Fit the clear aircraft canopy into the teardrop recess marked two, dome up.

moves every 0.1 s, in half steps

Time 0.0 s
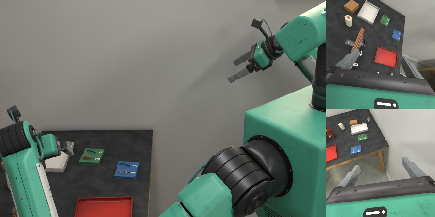C527 R553669654423559525526493596110e657706640 L425684549511567573597476508110e455707447

R501498498 L503498500
R488500493
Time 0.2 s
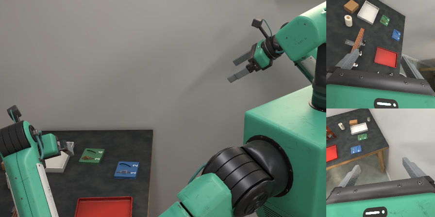C527 R552669654424559525526492596110e657705640 L425684549511567573597476508110e455707447

R464500484501500498500
R435504475504502493500
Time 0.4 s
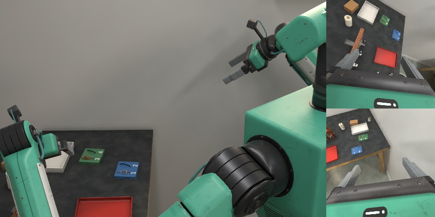C527 R547669652424560526526492596110e653705641 L425684549511567573597476508110e455707447

R409508466509506486500
R397512462511508480500
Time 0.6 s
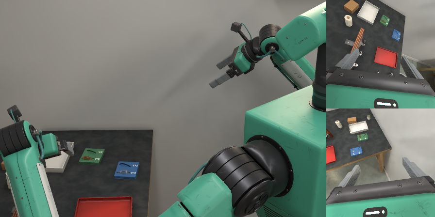C527 R535671648429564530528486595110e641703644 L425684549511567573597476508110e455707447

R396516459513506477495e368474513
R396520459514504480500e387460511
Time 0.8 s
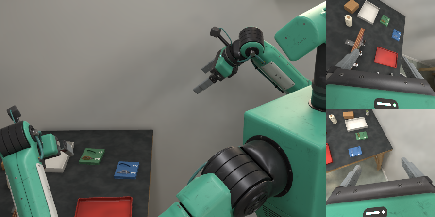C527 R523673643436568535528479594105e627700645 L425684549511567573597476508110e454707447

R398526460511504483485e407450509
R402532461508502491500e416464498
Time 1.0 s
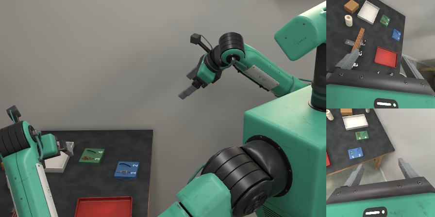C527 R514675640440570538528474592090e616694647 L425684549511567573597476508110e455707447

R399538459504498495479
R401544460499496492500
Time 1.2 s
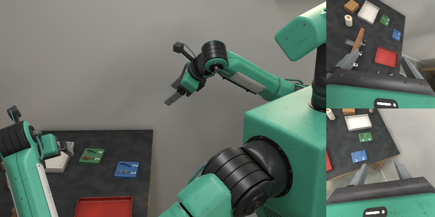C527 R500681634442572539527472592069e606692645 L425684549511567573597476508110e454707447

R405550461494494485477
R409562459486494476500e413476470
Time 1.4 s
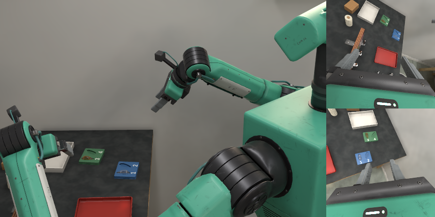C527 R492685631445575537524472593048e596692642 L425684549511567573597476508110e454707447

R416572460478496467482e409466466
R428580462475496458500
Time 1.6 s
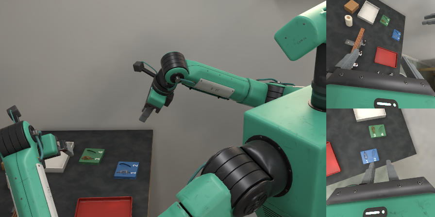C527 R480696626459587528518478596030e586688638 L425684549511567573597476508110e455707447

R437590464468494453496
R445598466467496452500
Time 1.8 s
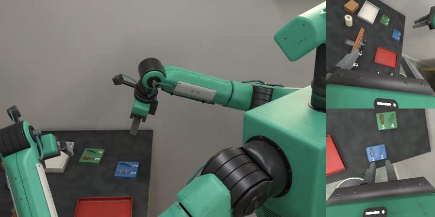C527 R473706622476596516513486598026e575686632 L425684549511567573597476508110e454707447

R457604470470498455500
R472600477475498467500
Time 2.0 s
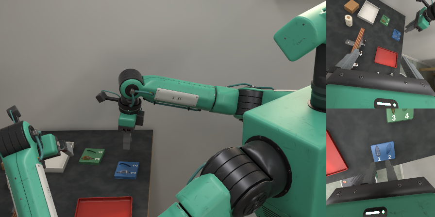C527 R468718619492599506510495599026e565684623 L425684549511567573597476508110e454707447

R487590484484500479500
R498572493490500490500
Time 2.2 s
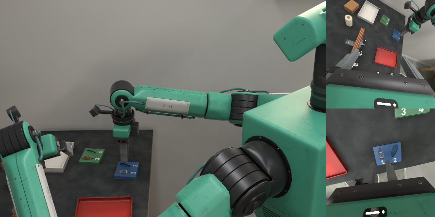C527 R467726618498600502510498599026e561685618 L425684549511567573597476508110e454707447

R501548498495500496500
R501522498
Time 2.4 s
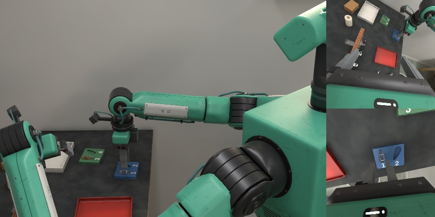C527 R466732618500600500510500599026e560687616 L425684549511567573597476508110e454707447

R503508497
R503500500
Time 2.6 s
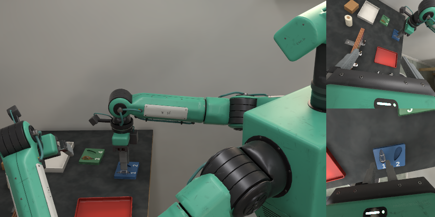C527 R466733617500600500510500599026e560687616 L425684549511567573597476508110e454707447

hold
hold
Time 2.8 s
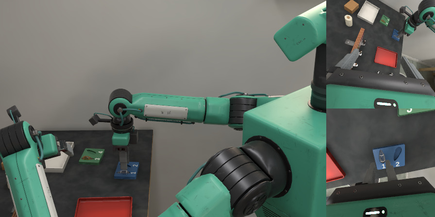C527 R466733617500600500510500599026e560687616 L425684549511567573597476508110e454707447

hold
R504498498
R507496498
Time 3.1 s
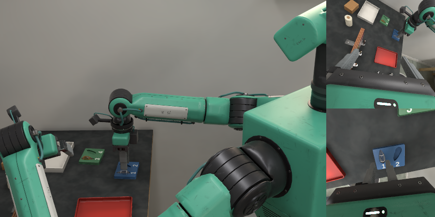C527 R466733617500600500510500599026e560687616 L425684549511567573597476508110e454707447

hold
hold
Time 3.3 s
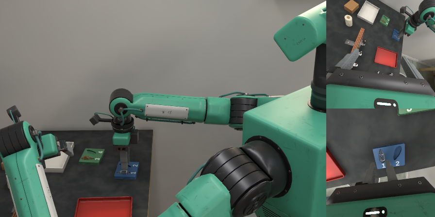C527 R467733617500600500510500599026e560687616 L425684549511567573597476508110e454707447

hold
R502502504
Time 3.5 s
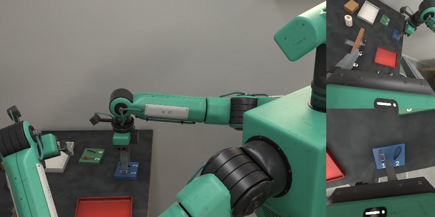C527 R467733617500600500510500599026e560687616 L425684549511567573597476508110e454707447

R501508508502500501500
R501512506
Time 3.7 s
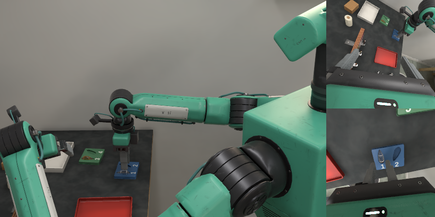C527 R466734618500600500510500599026e560687616 L425684549511567573597476508110e454707447

R502514504
R503514503
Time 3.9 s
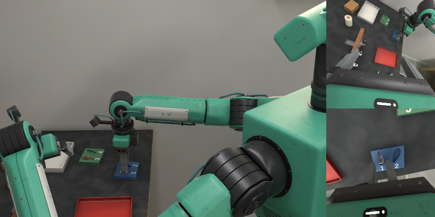C527 R466735619500600501510499599026e560688616 L425684549511567573597476508110e454707447

R503516500e495510488
R503514500e495510488
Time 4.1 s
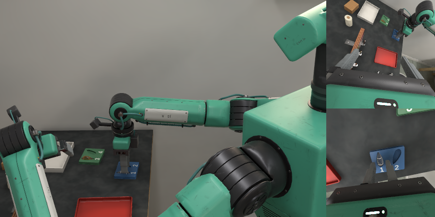C527 R466738619500600501510499599026e560689615 L425684549511567573597476508110e454707447

R503510500
R503506500
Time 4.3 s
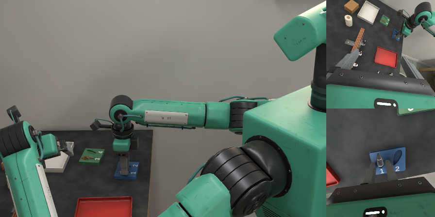C527 R466739619500600501510499599026e560690615 L425684549511567573597476508110e455707447

R504502498500500500486
R504500498
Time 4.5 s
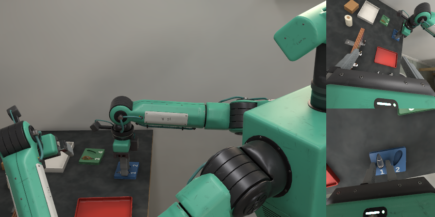C527 R466739619500600501510499599025e560690614 L425684549511567573597476508110e455707447

hold
R503498500
hold
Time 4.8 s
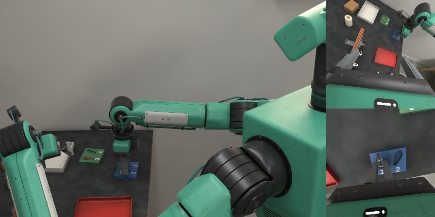C527 R466740619500600501510499599014e560690614 L425684549511567573597476508110e455707447

R503494500
R503490500
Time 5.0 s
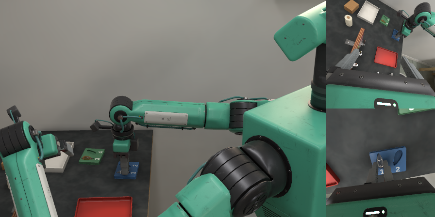C527 R466739619500600501510499599014e560690614 L425684549511567573597476508110e455707447

R503484500
R503480500500498500500
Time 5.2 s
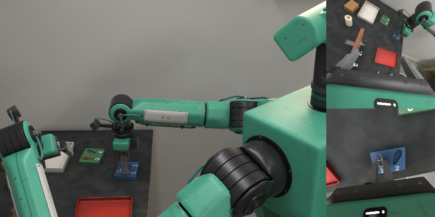C527 R466737619500600501510499599014e560690615 L425684549511567573597476508110e454707447

R503480503500484500500
R502486504500466500500
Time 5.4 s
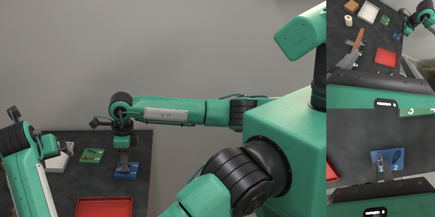C527 R466736619500600501501499600014e560688615 L425684549511567573597476508110e454707447

R501490508500444500500
R501492511500426500500
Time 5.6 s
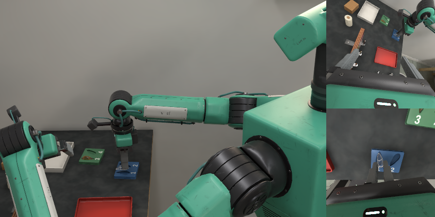C527 R466735620500600501477499597014e560687616 L425684549511567573597476508110e455707447

R501492511500418500500
R500494513500416500500
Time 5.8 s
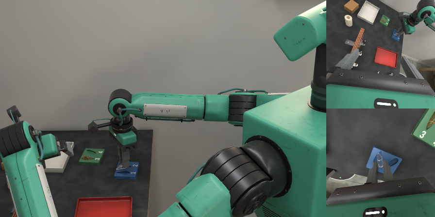C527 R465734622500600501447499585014e559684617 L425684549511567573597476508110e455707447

R500496513498418499500
R500496513497416500500e492490494
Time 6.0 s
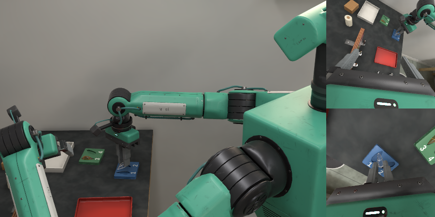C527 R465734623500600501423500564014e559682617 L425684549511567573597476508110e455707447

R501496511499416502500
R503498513500416500500
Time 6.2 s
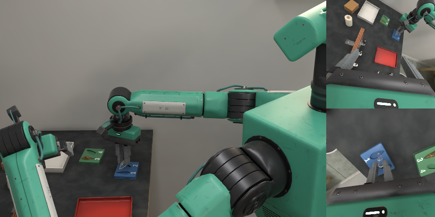C527 R465734625500600500407499536014e559682617 L425684549511567573597476508110e454707447

R501498514500416500500
R500498513500416500500
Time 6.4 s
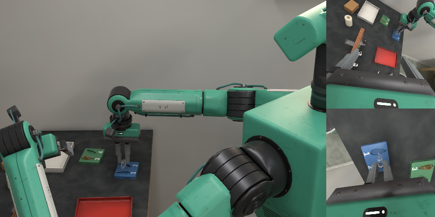C527 R465734626500600500400500504014e558680617 L425684549511567573597476508110e454707447

R501498511500416500500
R501498511500418500500
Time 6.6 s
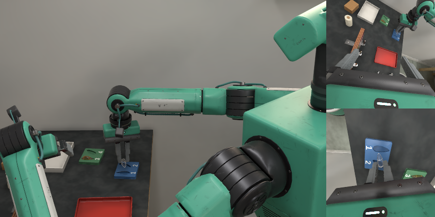C527 R464734628500600500404500471014e558679617 L425684549511567573597476508110e454707447

R500502513500418500500
R500502513500418500500
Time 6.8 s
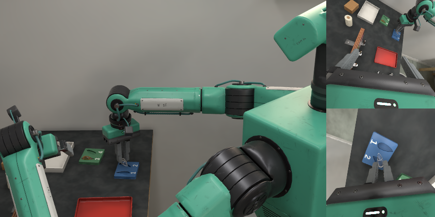C527 R464735629500600500418500443014e557678617 L425684549511567573597476508110e454707447

R501502508500426500500
R502502507500440500500
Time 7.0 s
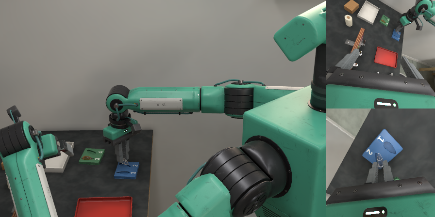C527 R464735630500600501436500423014e557677616 L425684549511567573597476508110e454707447

R503504505502460501500
R503504503502476501500
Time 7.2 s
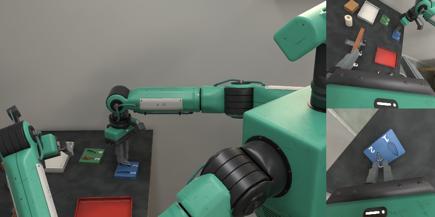C527 R464736631499600501447501416014e557677616 L425684549511567573597476508110e454707447

hold
hold
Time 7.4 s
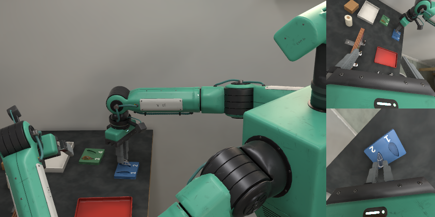C527 R463736631499600501449501414014e557677616 L425684549511567573597476508110e454707447

R504498498500500500500
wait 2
R503500500499500502500
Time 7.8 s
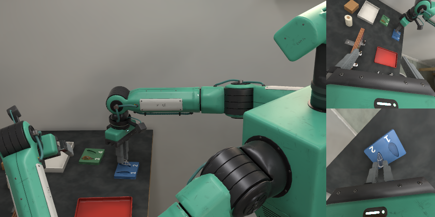C527 R463736631500600501449501414014e557677616 L425684549511567573597476508110e454707447

R503502500
R503504500
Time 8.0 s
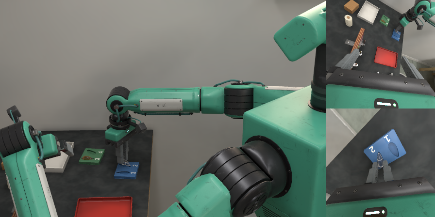C527 R463737631499600501449500414014e557677616 L425684549511567573597476508110e454707447

R504504498
R504504498
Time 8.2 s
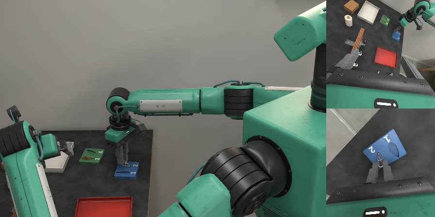C527 R463738631499600501449500414014e557677616 L425684549511567573597476508110e454707447

R504504501
R503504500
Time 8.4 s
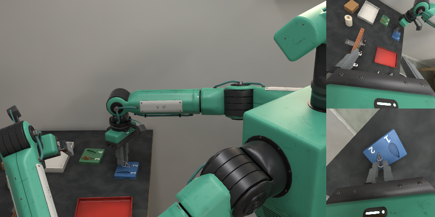C527 R463739631499600501449500414014e557678616 L425684549511567573597476508110e454707447

R504504498
R504504498
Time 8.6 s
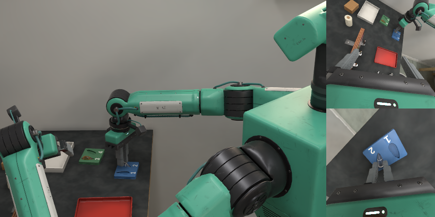C527 R463739631499600501449500414014e556678615 L425684549511567573597476508110e454707447

R504502501
R504498498
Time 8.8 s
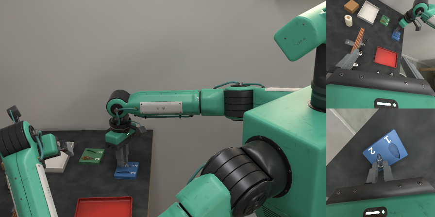C527 R463740631499600501449500414014e556678615 L425684549511567573597476508110e454707447

hold
R504498501
hold
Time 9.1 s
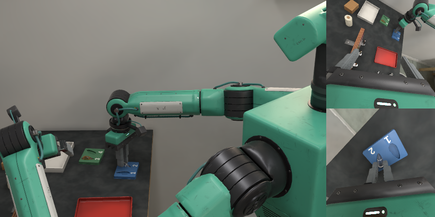C527 R463740631499600501449500414014e556678616 L425684549511567573597476508110e454707447

hold
hold
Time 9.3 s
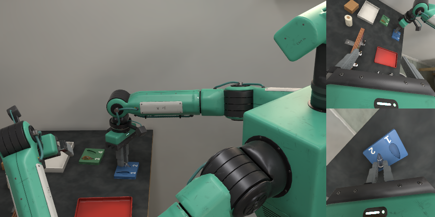C527 R463740631499600501449500414014e557678616 L425684549511567573597476508110e454707447

R504498498500500500505
hold
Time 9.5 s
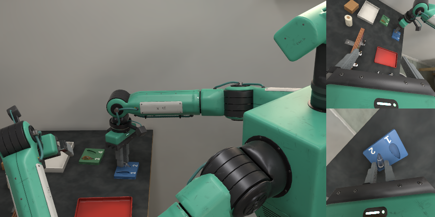C527 R463740631499600501449500414019e556678616 L425684549511567573597476508110e454707447

hold
R503492500
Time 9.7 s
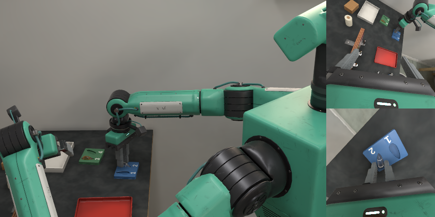C527 R463740631499600501449500414019e556678615 L425684549511567573597476508110e454707447

R503488500500500500507
R503480500
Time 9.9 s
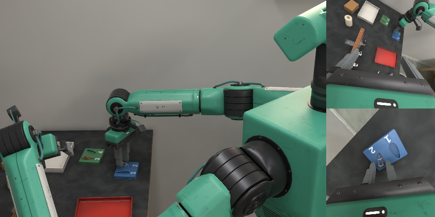C527 R463739631499600501449500414026e556677615 L425684549511567573597476508110e454707447

R504472498499500502505
R507458498500500503500
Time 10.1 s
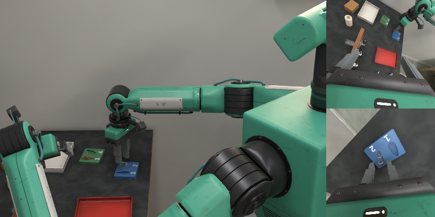C527 R463736631499600500449500414031e557676616 L425684549511567573597476508110e454707447

R510446498502500504531
R510440498507500516500
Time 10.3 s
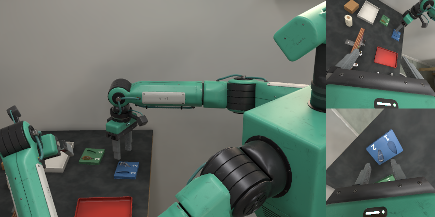C527 R464728631496600502449499414061e559674620 L425684549511567573597476508110e454707447

R513440497513500531538
R517448496517500540500
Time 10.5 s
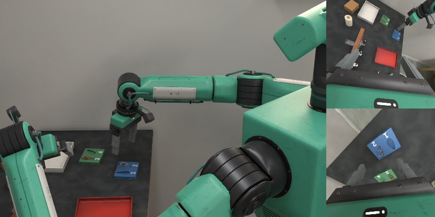C527 R465723631486599506449498414083e567674628 L425684549511567573597475508110e454707447

R519454492518500541526
R522458489518500541500e574522548
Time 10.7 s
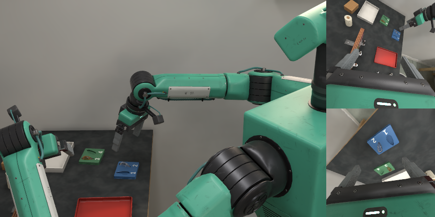C527 R467717630467593515449496414109e575675635 L425684549511567573597476508110e454707447

R526456487517500542500
R533458485515498538500
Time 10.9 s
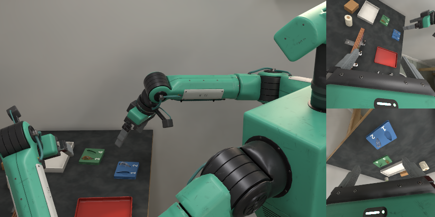C527 R470712628452585521450494413109e584678640 L425684549511567573597475508110e454707447

R540460483513498531500
R538468485509500520500
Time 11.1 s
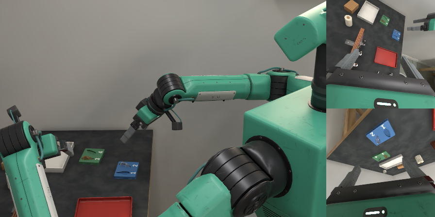C527 R474708626443579525452492413109e591679644 L425684549511567573597476508110e454707447

R531478487505500509500
R519490492502500504500
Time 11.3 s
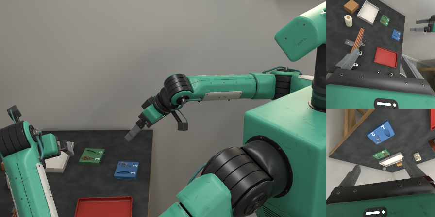C527 R477706625441577526452492413109e595679645 L425684549511567573597476508110e454707447

hold
hold
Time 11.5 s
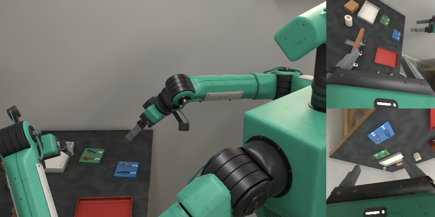C527 R477706625441576526452492413109e596679645 L425684549511567573597476508110e454707447

hold
hold
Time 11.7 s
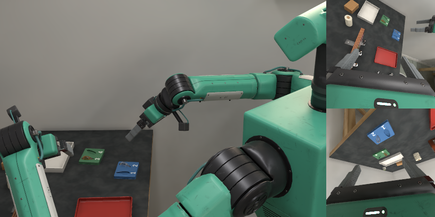C527 R477707625441576526452492413109e596679645 L425684549511567573597476508110e454707447

hold
hold
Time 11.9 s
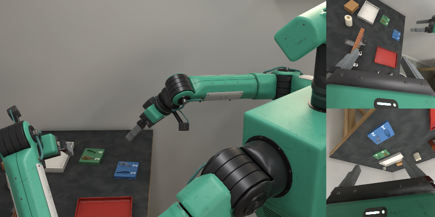C527 R477707625441577526452492413109e596679645 L425684549511567573597476508110e454707447

hold
hold
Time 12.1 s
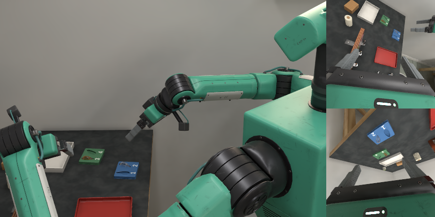C527 R477707625441577526452492413109e596679645 L425684549511567573597476508110e454707447

done
